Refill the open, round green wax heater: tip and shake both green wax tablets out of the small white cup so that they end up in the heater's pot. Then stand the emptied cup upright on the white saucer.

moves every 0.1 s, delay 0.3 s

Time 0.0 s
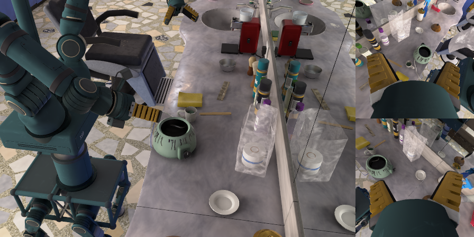C539 R480644428576555535559464428087e375576440 L505637571529552420407495463087e413579597

hold
R503501502500500501500
R507502505501499502500
R514504512501498504500
R522507519501498507500
R530510528502497509500
R535513534503497510500
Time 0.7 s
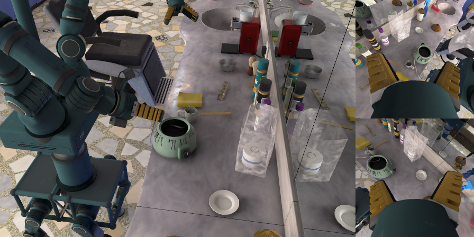C539 R482645430574556537561466429087e377576439 L505637571529552420407495463087e413579597

R537517538502498511500
R536519540502499510500
R533520541502501508500
R531522542502502507500
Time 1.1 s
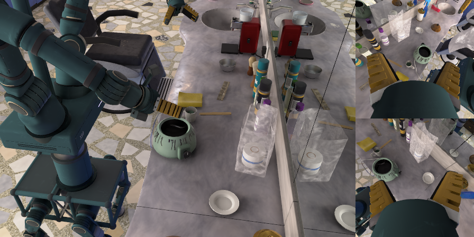C539 R496650444563565541568478430087e392579436 L505637571529552420407495463087e413579597

R529524543501503506500
R527526544501504506500
R523527544501505504500
R520528545502506503500
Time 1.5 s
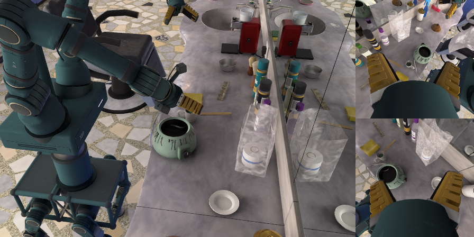C539 R509659461557571542569488428087e409583439 L505637571529552420407495463087e413579597

R517529545502508502500
R514530545501509502500
R511532546501509501500
R507532545502510499477
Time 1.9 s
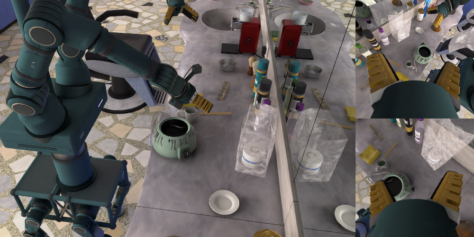C539 R518671480556573539563493423087e423587447 L505637571529552420407495463087e413579597

R503534546502511499500
R500535545502512498500
R496534545502512497500e528524514
R491535544503513496500
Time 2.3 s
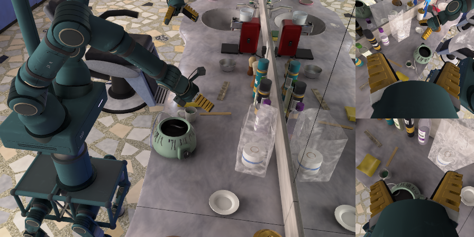C539 R522685499561573532551495414087e435593456 L505637571529552420407495463087e413579597

R487534543503514495500
R484534542503515495500
R480534542503515494500
R477533539503515494500e521531541
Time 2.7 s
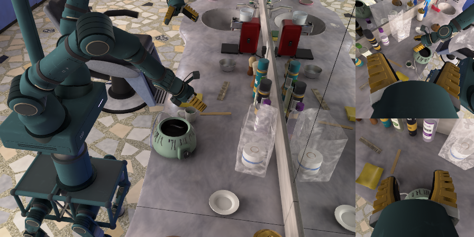C539 R519699517569568523534496406065e447604463 L505637571529552420407495463087e413580597

R476530534502514494500
R478525529502512494500
R483519521502509495500
R488513513501506497500
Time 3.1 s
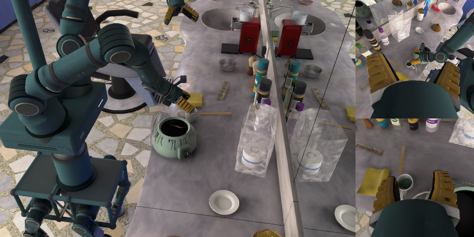C539 R509713534578562510513498401065e456617478 L505637571529552420407495463087e413580597

R494506506500503498500
hold
R500501501500501500500
hold
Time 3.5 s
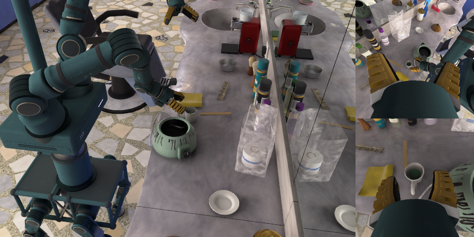C539 R504719540582558503504500400065e458624487 L505637571529552420407495463087e413580597

hold
hold
R503503500500499500500
R506508500
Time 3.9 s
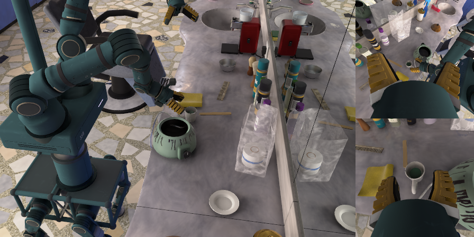C539 R504719540582558502503500400065e458624488 L505637571529552420407495463087e413580597

R511516500
R515521501500499500500
R516521501
R515518501
R513514500
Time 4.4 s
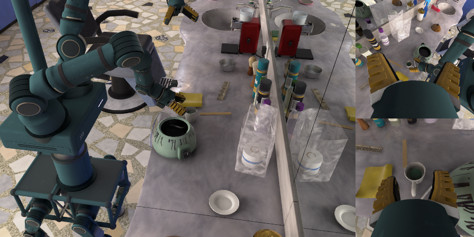C539 R507724541582558503504500400065e460630488 L505637571529552420407495463087e413580597

R512512501500500500460
R508508501500500500460
R505504500501500500460
R502501500
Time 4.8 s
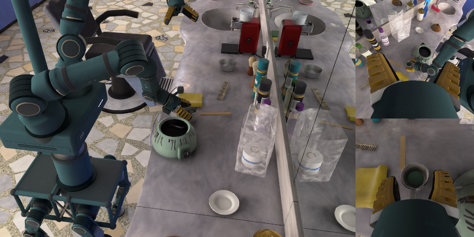C539 R513731541582558503504500400065e462636489 L505637571529552420407495463087e413580597

R501501500500500500460
R500500501500500500490
R500500500500500500490
R500500500500500500490
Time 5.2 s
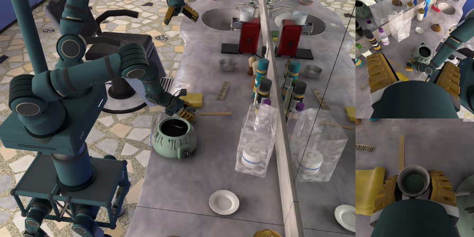C539 R515732541582558504504500400049e463638489 L505637571529552420407495463087e413580597

hold
hold
hold
hold
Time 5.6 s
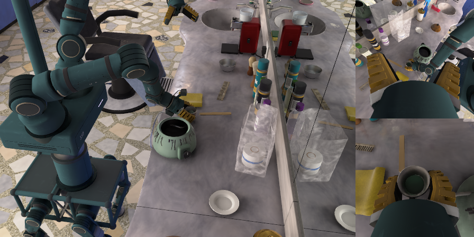C539 R516733541582558504504500400049e463638489 L505637571529552420407495463087e413580597

R499497500
R499494500
R500488500
R500483498
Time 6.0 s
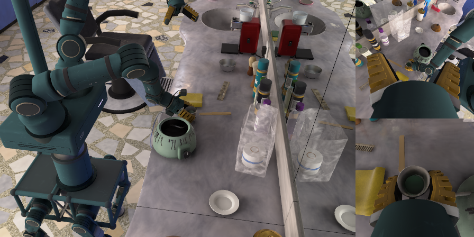C539 R516733541582558504504500400049e463637489 L505637571529552420407495463087e413580597

R498478496
R497476494
R497480494
R498487495
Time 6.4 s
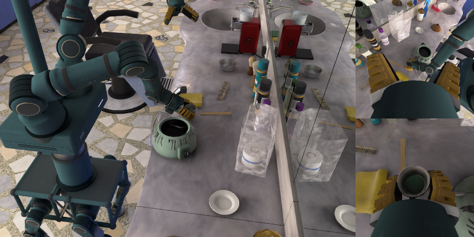C539 R515727541582558504504500400049e461632487 L505637571529552420407495463087e413580597

Re497492501
hold
hold
hold
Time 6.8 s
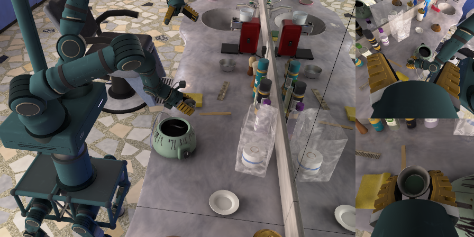C539 R514720538582558504504500400049e460626485 L505637571529552420407495463087e413580597

R499495497498499499500
R498489493496498498500
R497482488493497496500
R496478483490496493500
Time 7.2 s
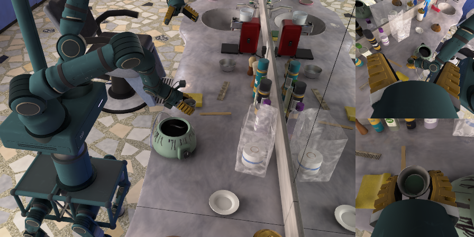C539 R514720538582558504504500400049e459626486 L505637571529552420407495463087e413580597

R495478481487494492500
R495481480485493492500
R495484481484493491500
R495486481484494491500
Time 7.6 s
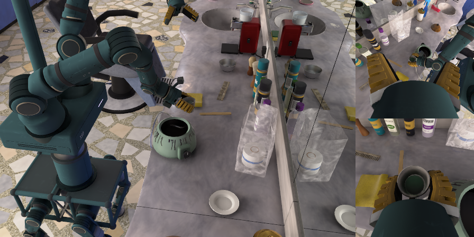C539 R513712533586552502509488401049e456618484 L505637571529552420407495463087e413579597

R495489481484495491500
R495490481483495491500
R495491482483495491500
R495492482483495492500
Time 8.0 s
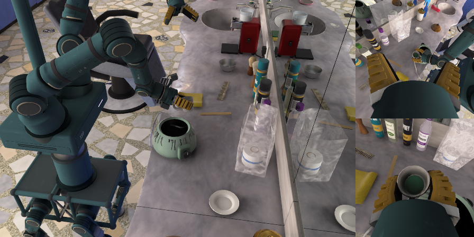C539 R511706525591541500516465408049e453613484 L505637571529552420407495463087e413579597

R495493482482496492500
R495493483483497492500
R495494483483497492500
R496494483482497492500
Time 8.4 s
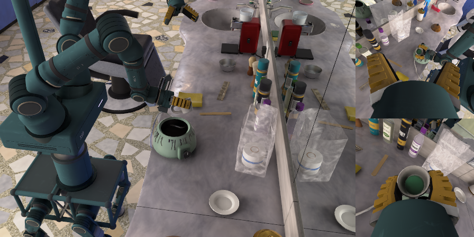C539 R508702517596529498516441421049e451611486 L505637571529552420407495463087e413579597

R496496483482498492500e499502513
R496496484482499492500
R495496485482499492500
R495496485483500492500
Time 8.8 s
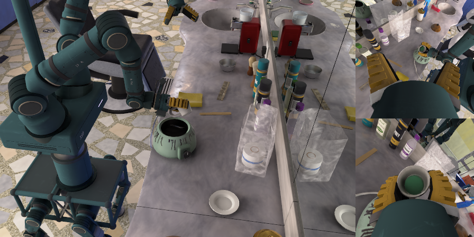C539 R507700510599517497512421439049e451611489 L505637571529552420407495463087e413579597

R496496484483501492500
R496496484482501492500
R496497486482501493500
R496497486482502493500
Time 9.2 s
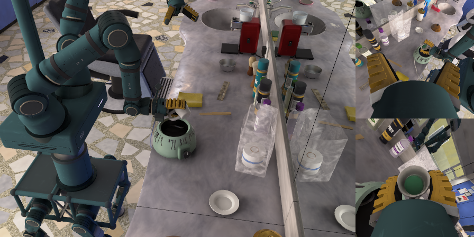C539 R505698503600504495502408462049e451613494 L505637571529552420407495463087e413579597

R497498489482502495500
R498498493481502497500e498506516
R499499496481502499500e496504518
R499500498480502500500
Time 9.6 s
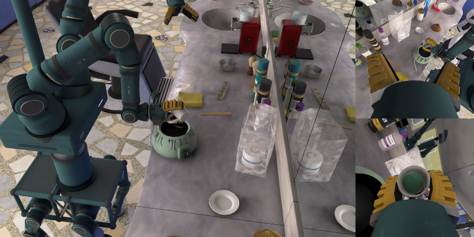C539 R503697497600493494492401487049e452616498 L505637571529552420407495463087e413579597

R500500499477503501500
R500500500473503502500
R500499501472503502500
R500500500475503502500
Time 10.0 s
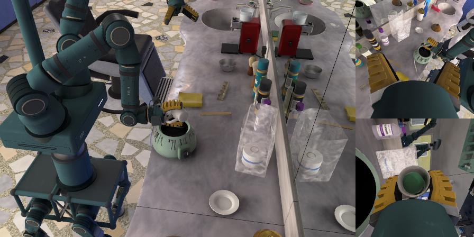C539 R502697496599489494490402515049e450618505 L505637571529552420407495463087e414579597

R500500500480503502500e492504518
R500500500484502501500
R500500501486501501500
R500500500488501501500
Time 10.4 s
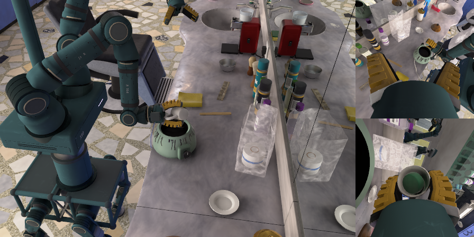C539 R503697496599490494494414551049e447619513 L505637571529552420407495463087e414579597

R500499500489501501500
R500499500490502500500
R500500500490502500500
R501497499491501501500
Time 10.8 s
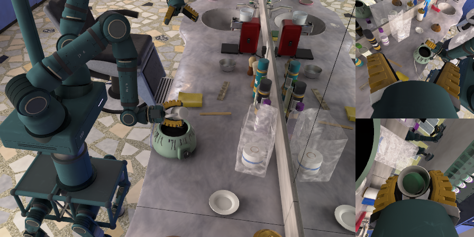C539 R503697496599490494496426567049e445620518 L505637571529552420407495463087e414579597

R505482494
R507471490498500500500e489475492
R501493497e496495500
R495518507e505518509
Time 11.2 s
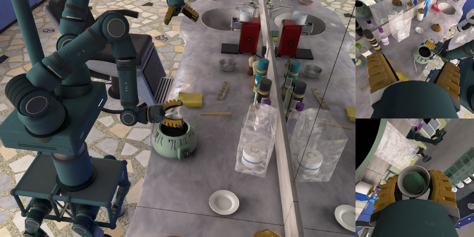C539 R503695495599490494498435576049e443618519 L505637571529552420407495463087e414579597

R499508503e502507503
R505482494e494484493
R500493497e498494497
R493520507e507518508
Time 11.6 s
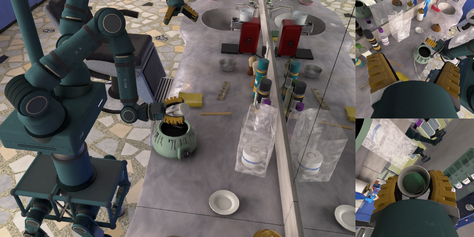C539 R503695495599489494498436577049e442618520 L505637571529552420407495463087e413580597

R494526509e508523509
Re503510504
hold
hold
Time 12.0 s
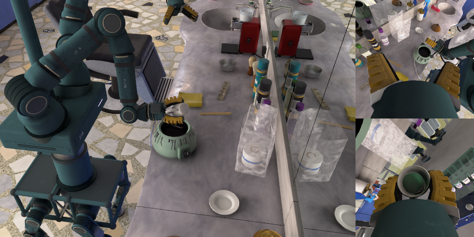C539 R503696495599489494498436577049e443621521 L505637571529552420407495463087e413580597

R506483495
R509471491
R502490497
R494517506
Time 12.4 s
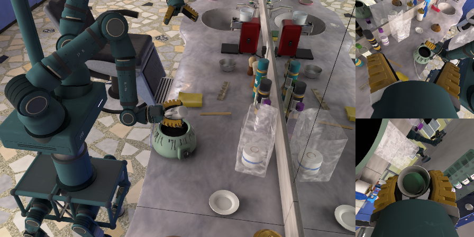C539 R503696496599490494498436577049e443619520 L505637571529552420407495463087e413580597

R499507503
R506483494e493485495
R501493497e497495500
R493517506e505517508
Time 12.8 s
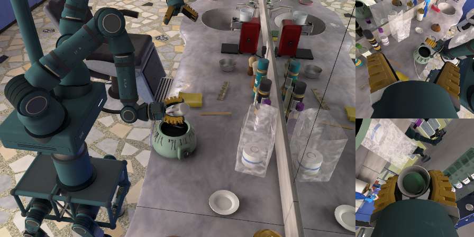C539 R503694495599490494498436577049e443618519 L505637571529552420407495463087e413580597

R498509503e503507503
R506483494e494484493
R501492497e498493497
R494517506e506516507
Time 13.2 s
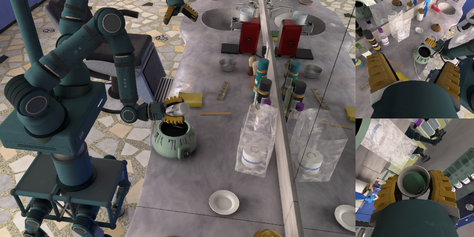C539 R503695495599489494498436577049e442618520 L505637571529552420407495463087e413580597

R499508503e502507503
R506483494
R500493497
R494516506
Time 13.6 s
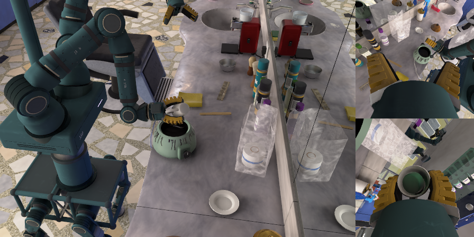C539 R503695495599489494498436577049e442618520 L505637571529552420407495463087e413580597

R500508504
R507483494
R500493496
R493517505e505516509
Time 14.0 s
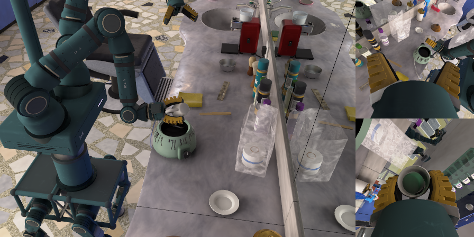C539 R503695495599489494498436577049e442618519 L505637571529552420407495463087e413580597

R499508504e501508506
R506483495e493484495
R501492497e498493497
R494516505e506515507
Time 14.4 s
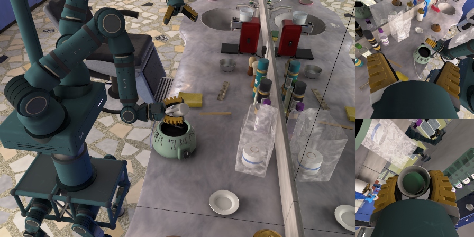C539 R503695495599490494498436577049e442618520 L505637571529552420407495463087e413580597

R499509504
R506483495
R501492497
R493517505
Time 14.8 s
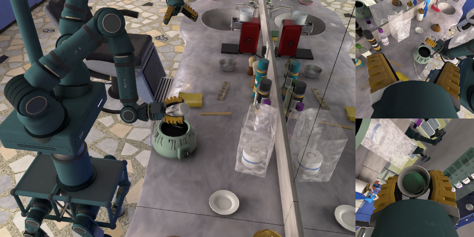C539 R503695495599489494498436577049e442618520 L505637571529552420407495463087e413579597

R499508503
R506483495
R501492496e496494499
R493518505e505518510
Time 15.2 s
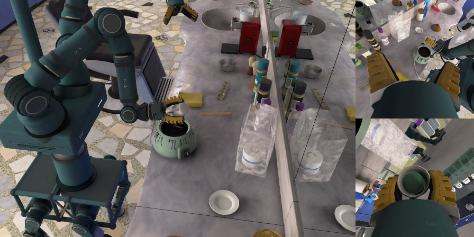C539 R503695495599490494498436577049e443618519 L505637571529552420407495463087e413579597

R499508504e502507505
R506483495e494484493
R501493497e497493497
R494517505e506516507
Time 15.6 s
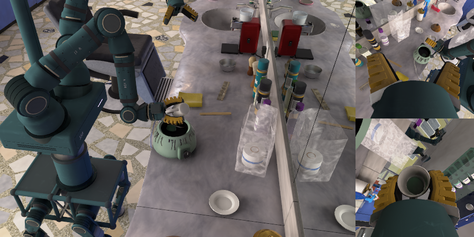C539 R503695495599490494498436577049e442618520 L505637571529552420407495463087e413579597

R499508504e503507503
R506483495e494484493
R500493496e497493497
R493516505e505516507
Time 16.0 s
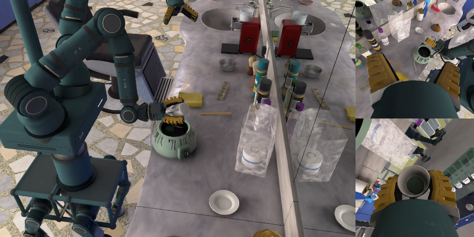C539 R503695495599489494498436577049e442618520 L505636571529552420407495463087e413579597

R499507504
R507483495
R501493496
R494517505
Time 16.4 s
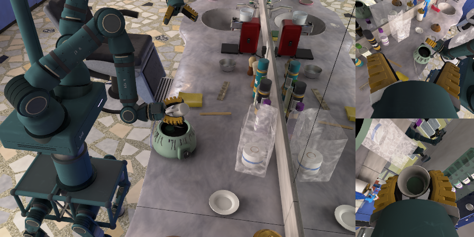C539 R503694495599489494498436577049e442618520 L505637571529552420407495463087e413580597

R499508504
R506484495
R500493496e497494499
R493517505e504517510
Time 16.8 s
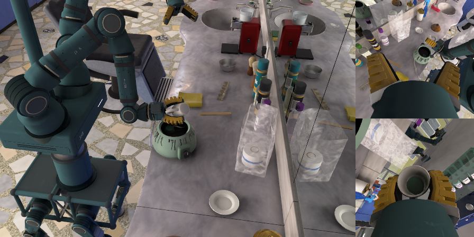C539 R503695495599490494498436577049e443618519 L505637571529552420407495463087e413580597

R499507504e501507505
R507483495e494484493
R501493497e498493497
R494517505e506516507
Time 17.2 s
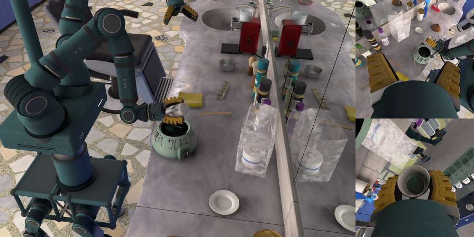C539 R503695495599490494498436577049e442618520 L505637571529552420407495463087e413580597

R499507504
R506482495
R500492496
R493518505
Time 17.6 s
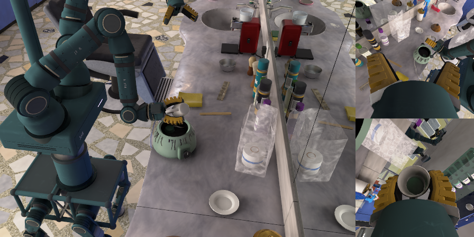C539 R503695495599489494498436577049e442618520 L505637571529552420407495463087e413580597

R499509504
R507483495
R501492496e497493499
R492520506e505520511
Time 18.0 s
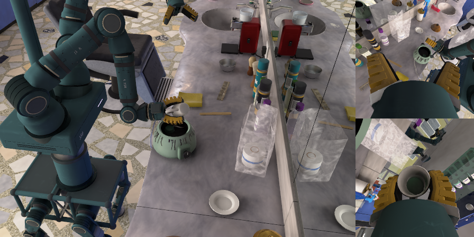C539 R503695495599490494498436577049e443618519 L505637571529552420407495463087e413580597

R494526510
hold
hold
hold
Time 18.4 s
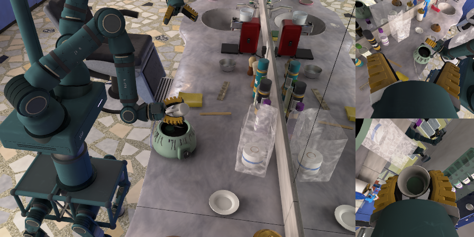C539 R503696495599489494498436577049e443621521 L505637571529552420407495463087e413580597

R505482495
R509470491
R502490496
R494518505
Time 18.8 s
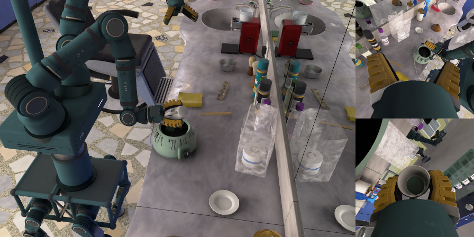C539 R503696496599490494498436577049e443619520 L505637571529552420407495463087e413580597

R499508503
R506483495e493485496
R501493497e497494500
R493518506e506517509
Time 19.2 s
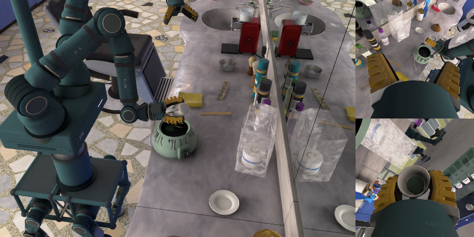C539 R503695495599490494498436577049e443618519 L505637571529552420407495463087e413580597

R499509504e503507503
R506482495e493484493
R500493497e497493497
R493517505e506516507
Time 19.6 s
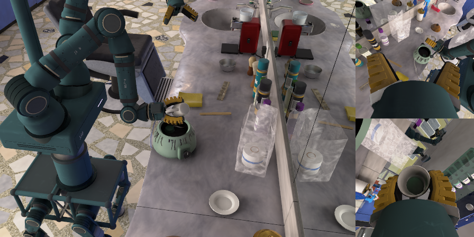C539 R503695495599490494498436577049e442618520 L505637571529552420407495463087e413579597

R500508503e503507503
R507483495e494484493
R501493497e498493497
R493517505e506516507
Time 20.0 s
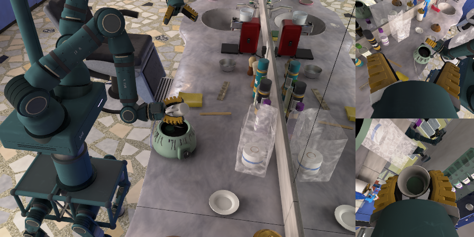C539 R503694495599489494498436577049e442618520 L505637571529552420407495463087e413579597

R499508503e502507503
R506483495e494485493
R500493497e498493497
R493516505e506515507
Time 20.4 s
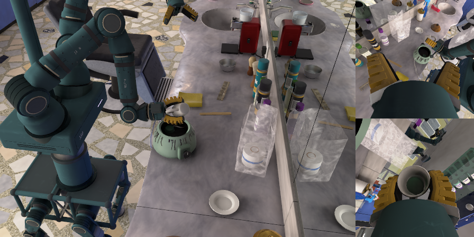C539 R503695495599490494498436577049e442618520 L505637571529552420407495463087e413580597

R499509503e503509503
R507483495e493484493
R501493497e497493497
R493516505e506515506
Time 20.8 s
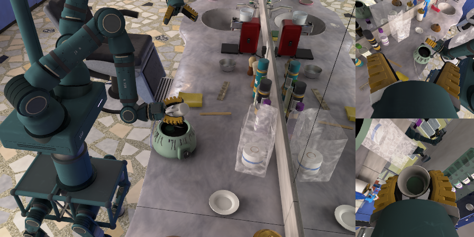C539 R503695495599489494498436577049e442618520 L505637571529552420407495463087e413579597

R499507503e503506503
R507483495e494484494
R501493497e497494498
R493517505
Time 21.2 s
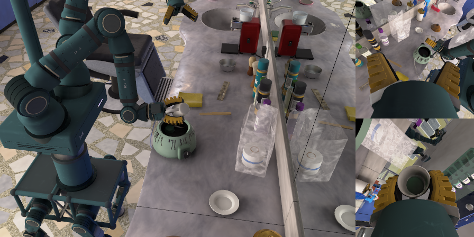C539 R503695495599490494498436577049e442618520 L505636571529552420407495463087e413579597

R499508504
R507482495
R501492497
R493517505
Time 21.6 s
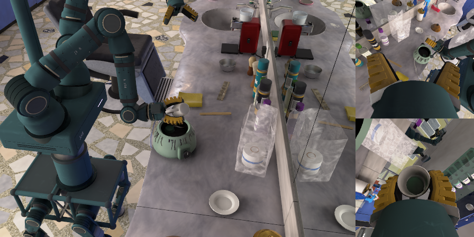C539 R503695495599489494498436577049e442618519 L505637571529552420407495463087e413580597

R499508503
R506483494e493485495
R500493496e497494500
R493516506e505516508
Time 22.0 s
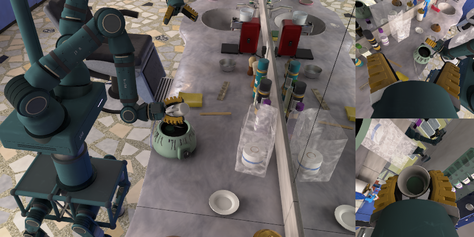C539 R503695495599490494498436577049e443618519 L505637571529552420407495463087e413580597

R499508504e502507503
R507483495e494484493
R501492496e498493497
R494517505e506516507
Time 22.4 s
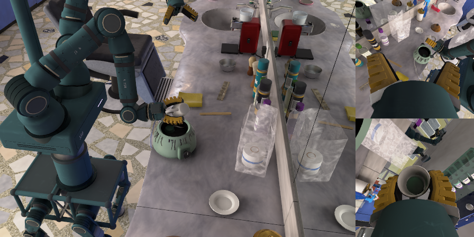C539 R503695495599489494498436577049e442618520 L505637571529552420407495463087e413580597

R499508504e502507503
R506483495e494484493
R500492497e498493497
R493517505e506516507
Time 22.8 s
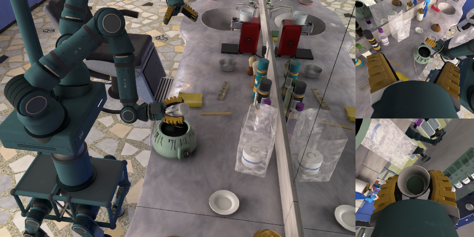C539 R503695495599489494498436577049e442618520 L505637571529552420407495463087e413580597

R499508503e502507503
R507483495e494485493
R501493497e498494497
R493518505e506516507
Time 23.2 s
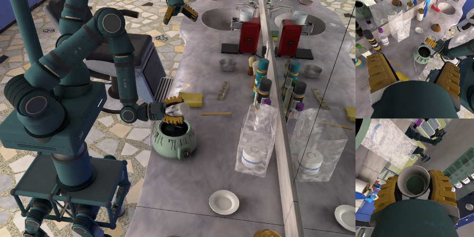C539 R503695495599490494498436577049e442618520 L505637571529552420407495463087e413580597

R499509503e502506504
R507483495
R501492497
R493516505
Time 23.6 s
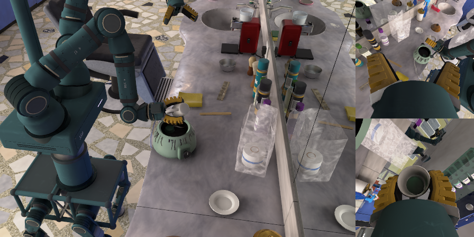C539 R503695495599490494498436577049e442618520 L505637571529552420407495463087e413580597

R499508504
R506484495
R501493497
R493517505e505516509
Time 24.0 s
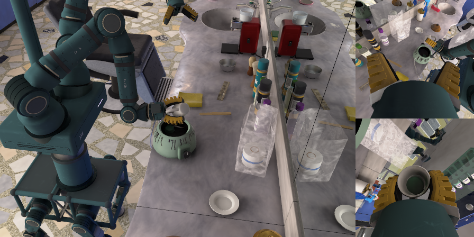C539 R503694495599490494498436577049e443618519 L505637571529552420407495463087e413580597

R499508503e501508506
R506483495
R501492497
R493519506
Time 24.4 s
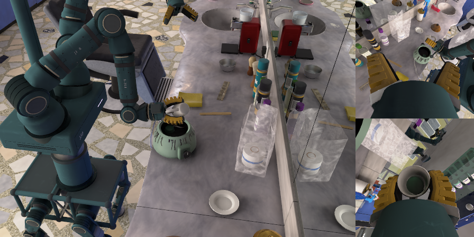C539 R503695495599490494498436577049e442618520 L505637571529552420407495463087e413580597

R494526509
R498512504
hold
hold
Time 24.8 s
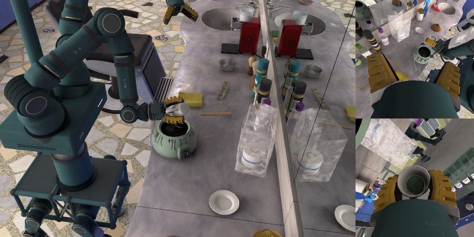C539 R503696495599489494498436577049e443621520 L505637571529552420407495463087e413580597

R506482495
R509471491
R502490496e496491498
R494518506e505518510
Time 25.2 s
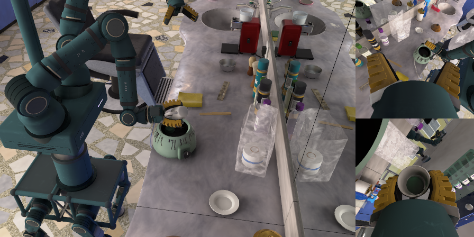C539 R503696495599490494498436577049e443619519 L505637571529552420407495463087e413580597

R499507504e502507505
R506483495e494484493
R501492497e498493497
R493518505e506517507
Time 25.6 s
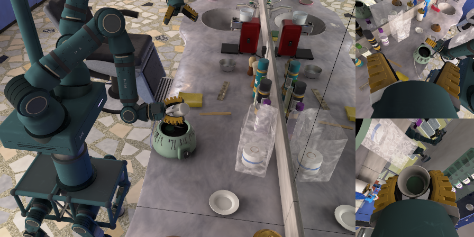C539 R503695495599489494498436577049e442618520 L505637571529552420407495463087e413580597

R499507503e502506503
R506483495e493484493
R501492497e497493497
R493518505e506516507
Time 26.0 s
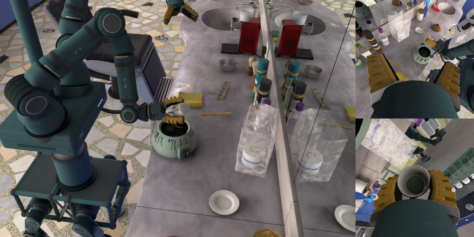C539 R503695495599490494498436577049e442618520 L505637571529552420407495463087e413580597

R499508503e503507503
R506483495e494484493
R501492497e498493497
R494517505e506516507
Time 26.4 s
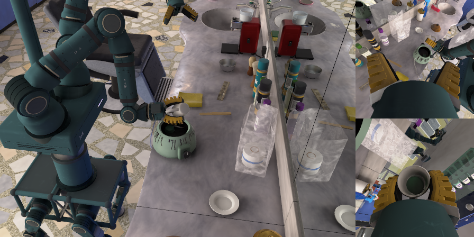C539 R503695495599490494498436577049e442618520 L505637571529552420407495463087e413580597

R500507503e502506503
R506483495e494484493
R500493497e498493497
R493517505e506516507
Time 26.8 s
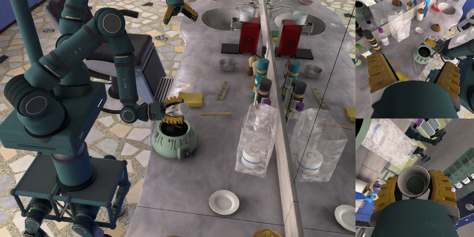C539 R503695495599490494498436577049e442618520 L505637571529552420407495463087e413580597

R499507503e502506503
R506483495e494484493
R501493497e497493498
R494518505
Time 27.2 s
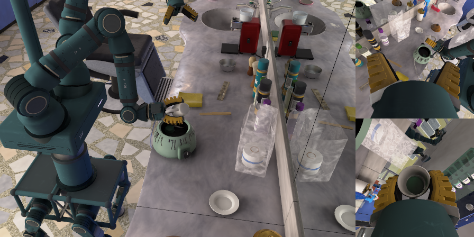C539 R503695495599490494498436577049e442618520 L505637571529552420407495463087e413579597

R499508504
R506482495
R500492497
R493517505
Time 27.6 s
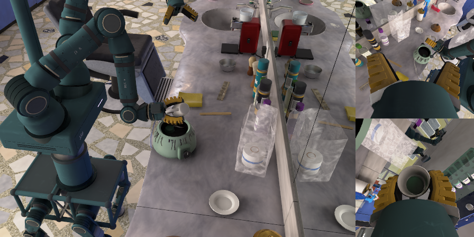C539 R503695495599489494498436577049e442618519 L505637571529552420407495463087e413580597

R500508503
R507484495e493485496
R501493497
R493517506
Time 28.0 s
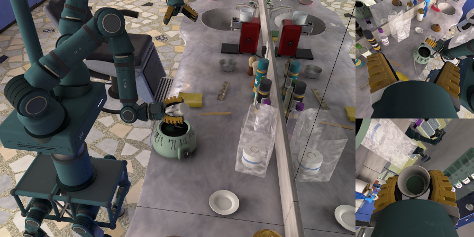C539 R503694495599490494498436577049e443618519 L505637571529552420407495463087e413580597

R499508503
R506483494
R500492497
R493517506
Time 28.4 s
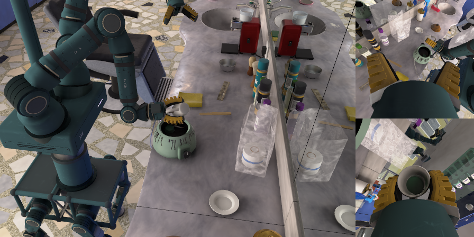C539 R503695495599490494498436577049e443618519 L505637571529552420407495463087e413580597

R500508503e502508505
R507483494e493485496
R500492497
R493517506
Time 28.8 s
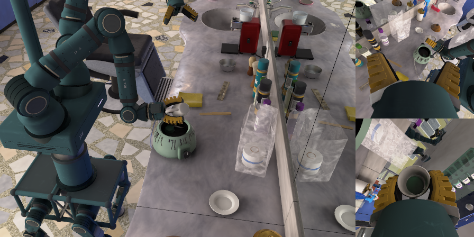C539 R503695495599490494498436577049e443618519 L505637571529552420407495463087e413580597

R499509504
R507483494
R501492496
R493516505
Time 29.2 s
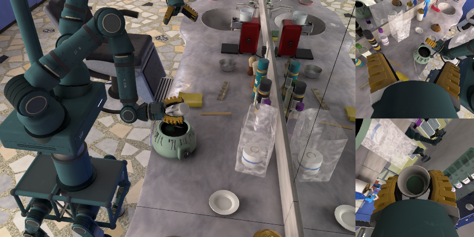C539 R503695495599489494498436577049e443618519 L505637571529552420407495463087e413579597

R499508504e501508505
R506483495e492485496
R500493497e497494499
R493517505e506516507
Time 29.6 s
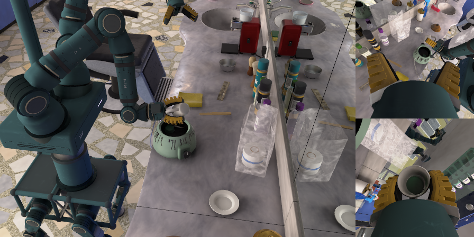C539 R503695495599490494498436577049e443618519 L505637571529552420407495463087e413580597

R500508503
R507483495
R501492497
R493517505
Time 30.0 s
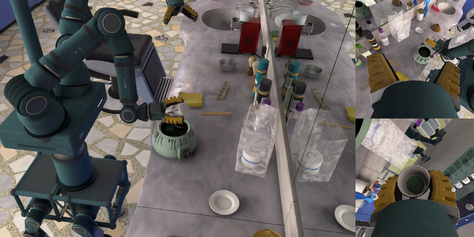C539 R503695495599489494498436577049e442618520 L505637571529552420407495463087e413580597

R499508504
R506483495e493485495
R501492496e497494499
R493517505e505516508
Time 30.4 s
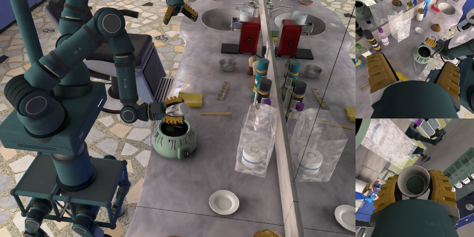C539 R503695495599490494498436577049e443618519 L505637571529552420407495463087e413580597

R499508504e502507503
R506483495e494484493
R501492497e498493497
R493520506e507519508
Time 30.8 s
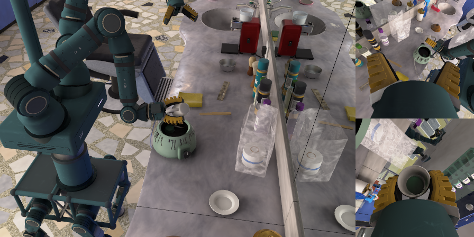C539 R503695495599490494498436577049e442618520 L505637571529552420407495463087e413580597

R494526509
R498511504
hold
hold
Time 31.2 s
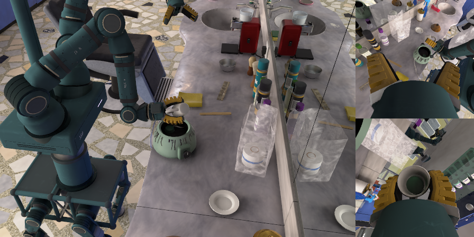C539 R503696495599489494498436577049e443621521 L505637571529552420407495463087e413579597

R506483495
R510471491
R502490496
R494517506
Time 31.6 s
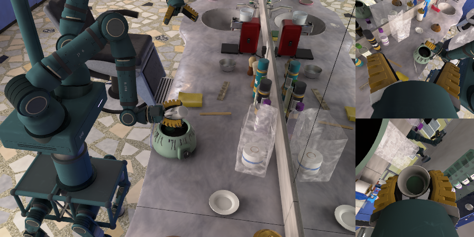C539 R503696496599490494498436577049e443619520 L505637571529552420407495463087e413579597

R499508503e502508505
R506483495e493485496
R500493497e497494498
R493517505e505516507
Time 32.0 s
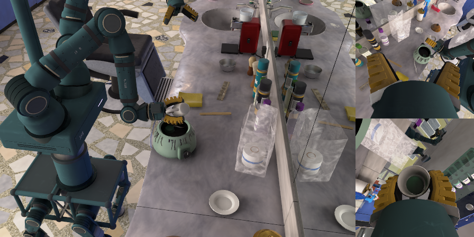C539 R503694495599490494498436577049e443618519 L505637571529552420407495463087e413580597

R499509503
R507482495
R501493497
R493517505
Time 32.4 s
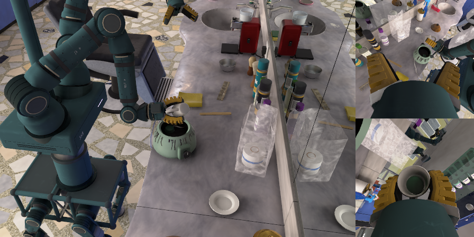C539 R503695495599490494498436577049e442618520 L505637571529552420407495463087e413580597

R499508504
R506483495
R501492496e497494499
R493517505e505517510
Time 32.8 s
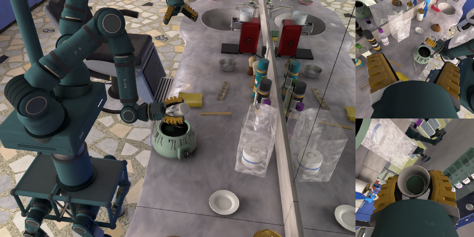C539 R503695495599490494498436577049e443618519 L505637571529552420407495463087e413580597

R499507504
R506484495
R501493497
R494517505
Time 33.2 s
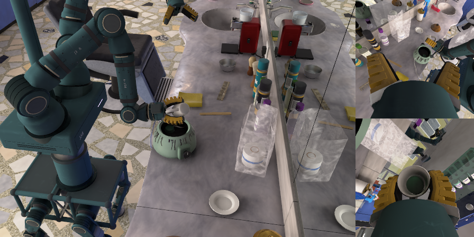C539 R503695495599490494498436577049e442618520 L505637571529552420407495463087e413579597

R499507503
R506483495
R501492496e496493499
R494516505e504516509
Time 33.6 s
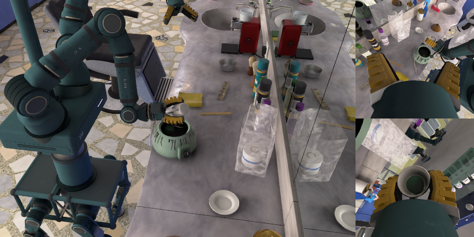C539 R503695495599490494498436577049e443618519 L505637571529552420407495463087e413579597

R499508504e502507505
R506483495e494484493
R500493497e498494498
R493517505e505516507
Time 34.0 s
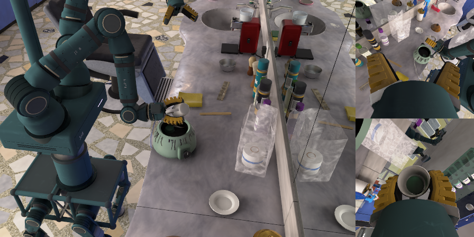C539 R503694495599489494498436577049e442618519 L505637571529552420407495463087e413580597

R499508504e502507503
R507483495e494484493
R501492497e498493497
R493516505e506516506
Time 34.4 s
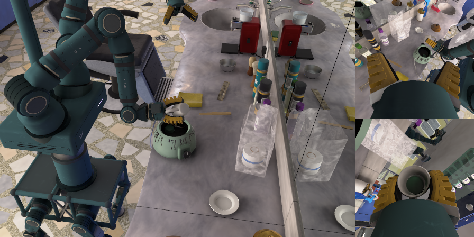C539 R503695495599490494498436577049e442618519 L505637571529552420407495463087e413580597

R499509503e503508503
R507483495e494484493
R501493497e498493497
R493517505e505516507
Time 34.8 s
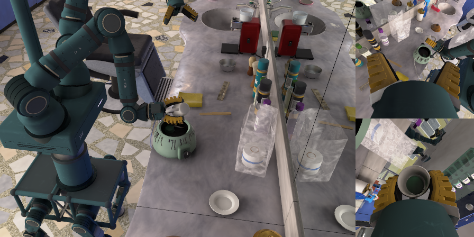C539 R503695495599489494498436577049e442618519 L505637571529552420407495463087e413580597

R499507503e502507503
R506483495e494484493
R501493497e498493497
R493517505e506516507
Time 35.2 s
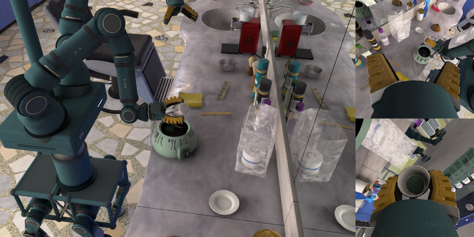C539 R503695495599490494498436577049e442618519 L505637571529552420407495463087e413580597

R499508503e502507503
R506483495e494484493
R501493497e498494497
R494516505e506515507
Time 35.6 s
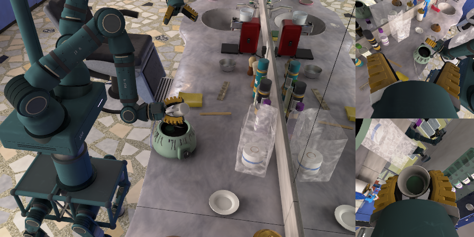C539 R503694495599490494498436577049e442618519 L505637571529552420407495463087e413580597

R499508503e502507503
R506483495e494484493
R500493497e498494497
R494516505e506515507
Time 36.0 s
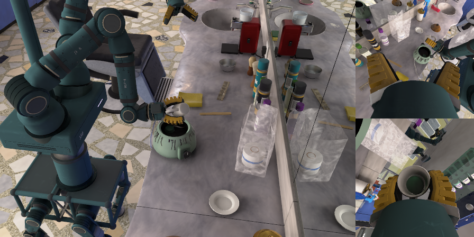C539 R503695495599489494498436577049e442618519 L505637571529552420407495463087e413580597

R499508503e502507503
R506484495e494485493
R501493497e498493497
R494516505e506515507
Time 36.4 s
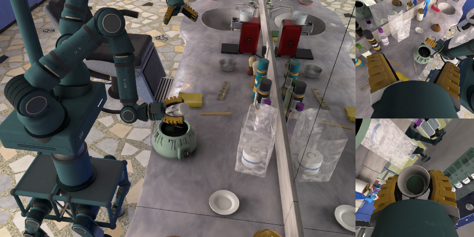C539 R503694495599489494498436577049e442618519 L505637571529552420407495463087e413579597

R499507503e502506503
R506483495e493484493
R501493497e497493497
R493520506e507518508
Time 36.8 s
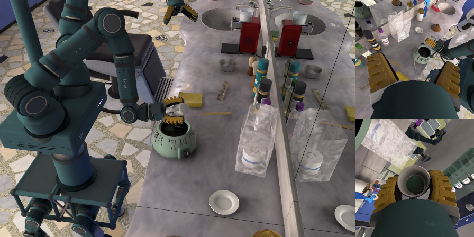C539 R503695495599490494498436577049e443618519 L505637571529552420407495463087e413579597

R494526510
hold
hold
R499499499
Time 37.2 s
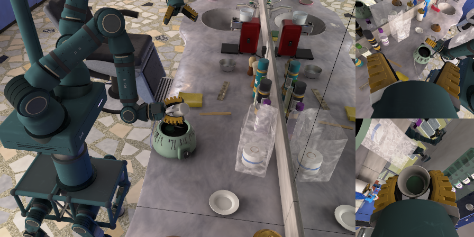C539 R503696495599489494498436577049e443621520 L505636571529552420407495463087e413579597

R501497499
R506483494
R507471490
R501492497
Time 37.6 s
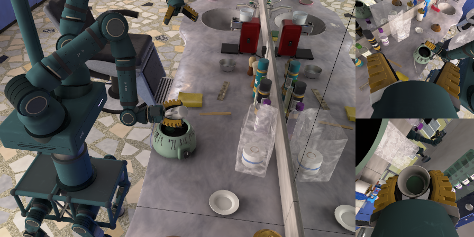C539 R503696496599489494498436577049e443620520 L505637571529552420407495463087e413579597

R495518507
R499508503e502508505
R506482494e492484495
R500493497e497494499
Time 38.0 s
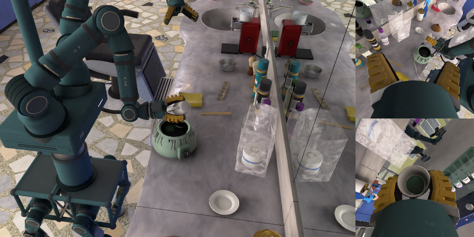C539 R504692494599490494498436577049e443618519 L504636571529552420407495463087e413579597

R494518506e506517507
R499508503e503507503
R506483495e494484493
R501492497e497493497
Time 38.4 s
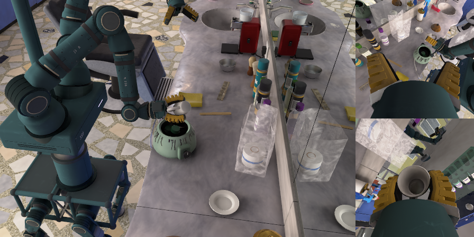C539 R503692494599490494498436577049e442618519 L504636571529552420407495463087e413579597

R493518506e506516507
R499508503e502507503
R506483495e494484493
R501493497e498493497
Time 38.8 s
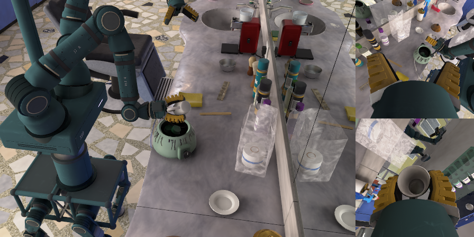C539 R503692494599489494498436577049e442618519 L504636571529552420407495463087e413580597

R493520506e507518508
R494525509e508523510
hold
R499500499
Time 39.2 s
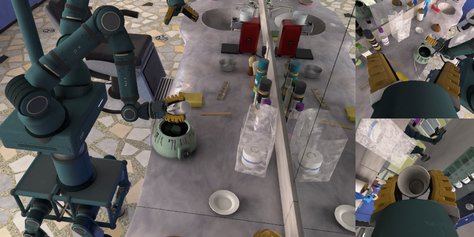C539 R503692494599490494498436577049e443618519 L504636571529552420407495463087e413579597

hold
R501500500501500500500
R501500501507499500500
R500500500516498499500
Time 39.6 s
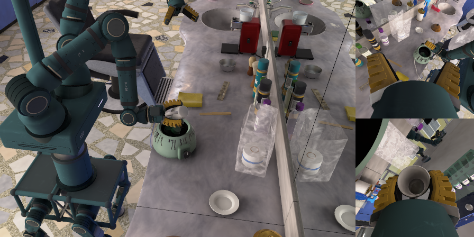C539 R502696495599489494498436577049e443621520 L504636571529552420407495463087e413579597

R499500500529497498500
R500500500539496497500e513494470
R501500500540495497500
R500500500535495498500
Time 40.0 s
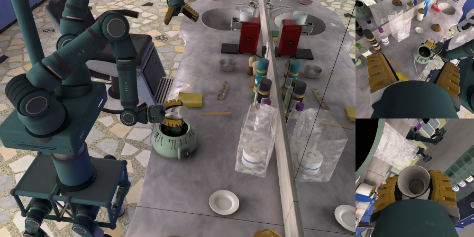C539 R502697496599489494496425566049e446619515 L505636571529552420407495463087e413579597

R500499499528497499500
R501499498523498499500
R504499493520498500500e504496482
R507498487520499502500
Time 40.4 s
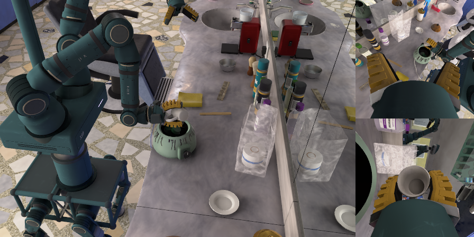C539 R503697496599490494491402517049e451617503 L505637571529552420407495463087e413580597

R511496480519500505500
R513495475518500506500
R515495471518500507500
R516495469519501507500
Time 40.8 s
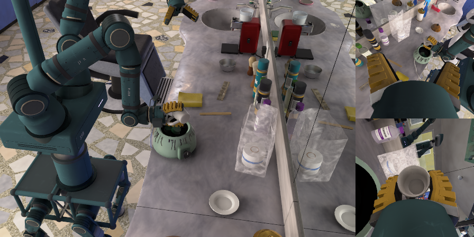C539 R505696492600493493492401487049e452614493 L505637571529552420407495463087e413580597

R517496469519502507500
R517498469518503507500e493487468
R517499468518503507500e492490470
R517500468519504507500
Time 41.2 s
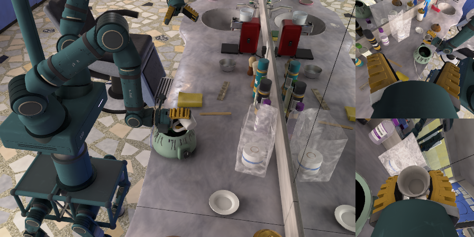C539 R511694480600505491501408461049e450608477 L505637571529552420407495463087e413580597

R516503468518504507500
R516504468518505507500
R517507469518505507500
R516508470518506506500
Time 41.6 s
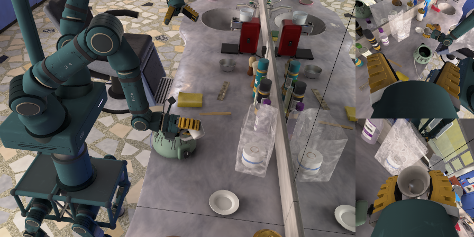C539 R518694467598517489507422438049e447604464 L505637571529552420407495463087e413580597

R516511469518506506500
R516514469518507506500e501508479
R516517470517507506500
R516519471517508507500
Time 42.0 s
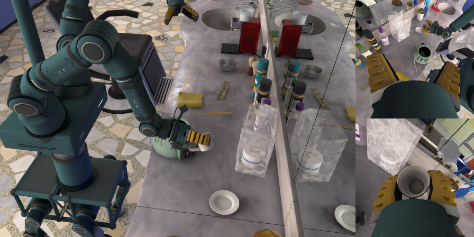C539 R525697454595529488507442419049e446606452 L505637571529552420407495463087e413580597

R515523471517508507500
R514525472517509506500e503523473
R514530472517509506500e501529465
R514532472517510506500e501535463
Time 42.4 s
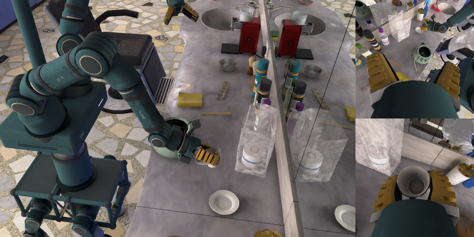C539 R532704441590541486502465407049e447612444 L505637571529552420407495463087e414579597

R513533474516510505500e501536467
R511531479513508504500e502534476
R508523485509506503500e501525485
R505516491506504502500e500517490
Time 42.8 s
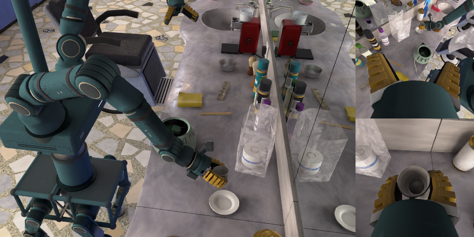C539 R539717430584552486491488401049e448625430 L505637571529552420407495463087e413579597

R502507496503502501500e500508495
hold
hold
hold
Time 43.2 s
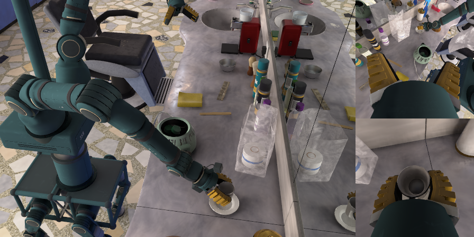C539 R542726424581557486483500401049e448633425 L505637571529552420407495463087e413579597

R500502500
R500506500
R500510500
R499512500
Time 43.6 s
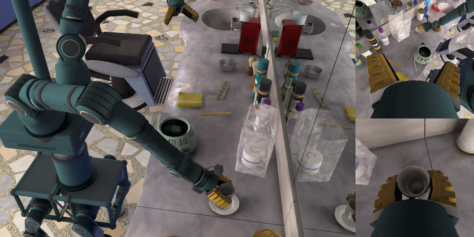C539 R542727424581557486483500401049e448634425 L505637571529552420407495463087e413579597

R499510500
R500505500
hold
hold
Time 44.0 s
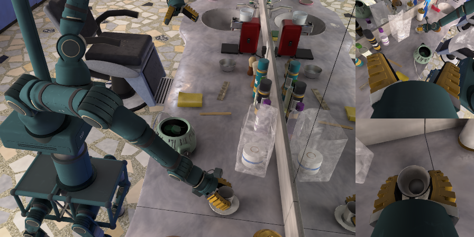C539 R541731424581557486483500401049e449637424 L505637571529552420407495463087e413579597

hold
R500500500500500500512
hold
hold
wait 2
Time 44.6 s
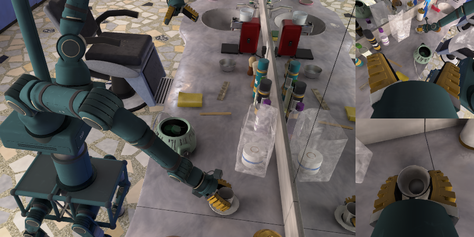C539 R542731424581557486483500401049e449638424 L505637571529552420407495463087e413579597

hold
R499500500
R497498501
R493494501500500500520
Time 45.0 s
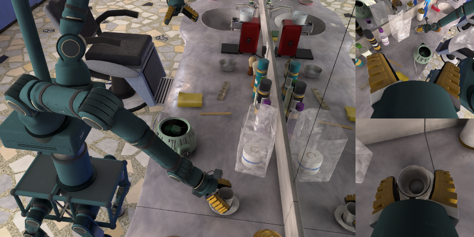C539 R542731424581557486483500401067e449638424 L505637571529552420407495463087e413579597

R489488502
R485483502
R481479504
R479474504
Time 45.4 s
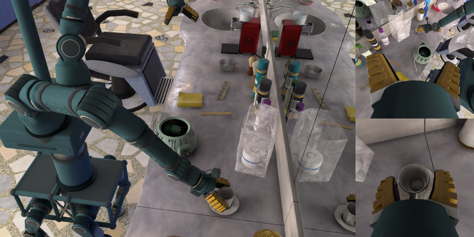C539 R539729424581557486483500401067e448634424 L505637571529552420407495463087e413579597

R478468504
R480465503e482464504
R483465503
R488471503
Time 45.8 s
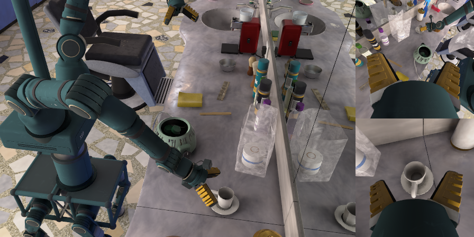C539 R530718426581557486483500401087e441623422 L505637571529552420407495463087e413579597

R492481501
R496489500
hold
hold
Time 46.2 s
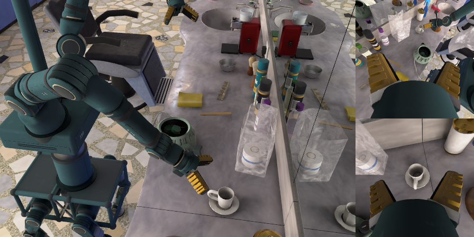C539 R525706427581557486483500401087e435611424 L505637571529552420407495463087e414579597

hold
hold
hold
hold
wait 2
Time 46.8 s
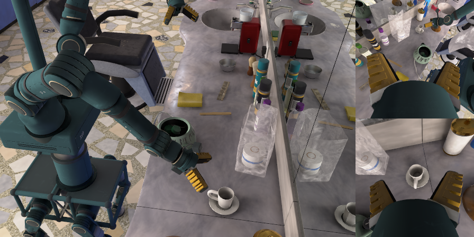C539 R524705427581557486483500401087e434610424 L505637571529552420407495463087e413579597

done
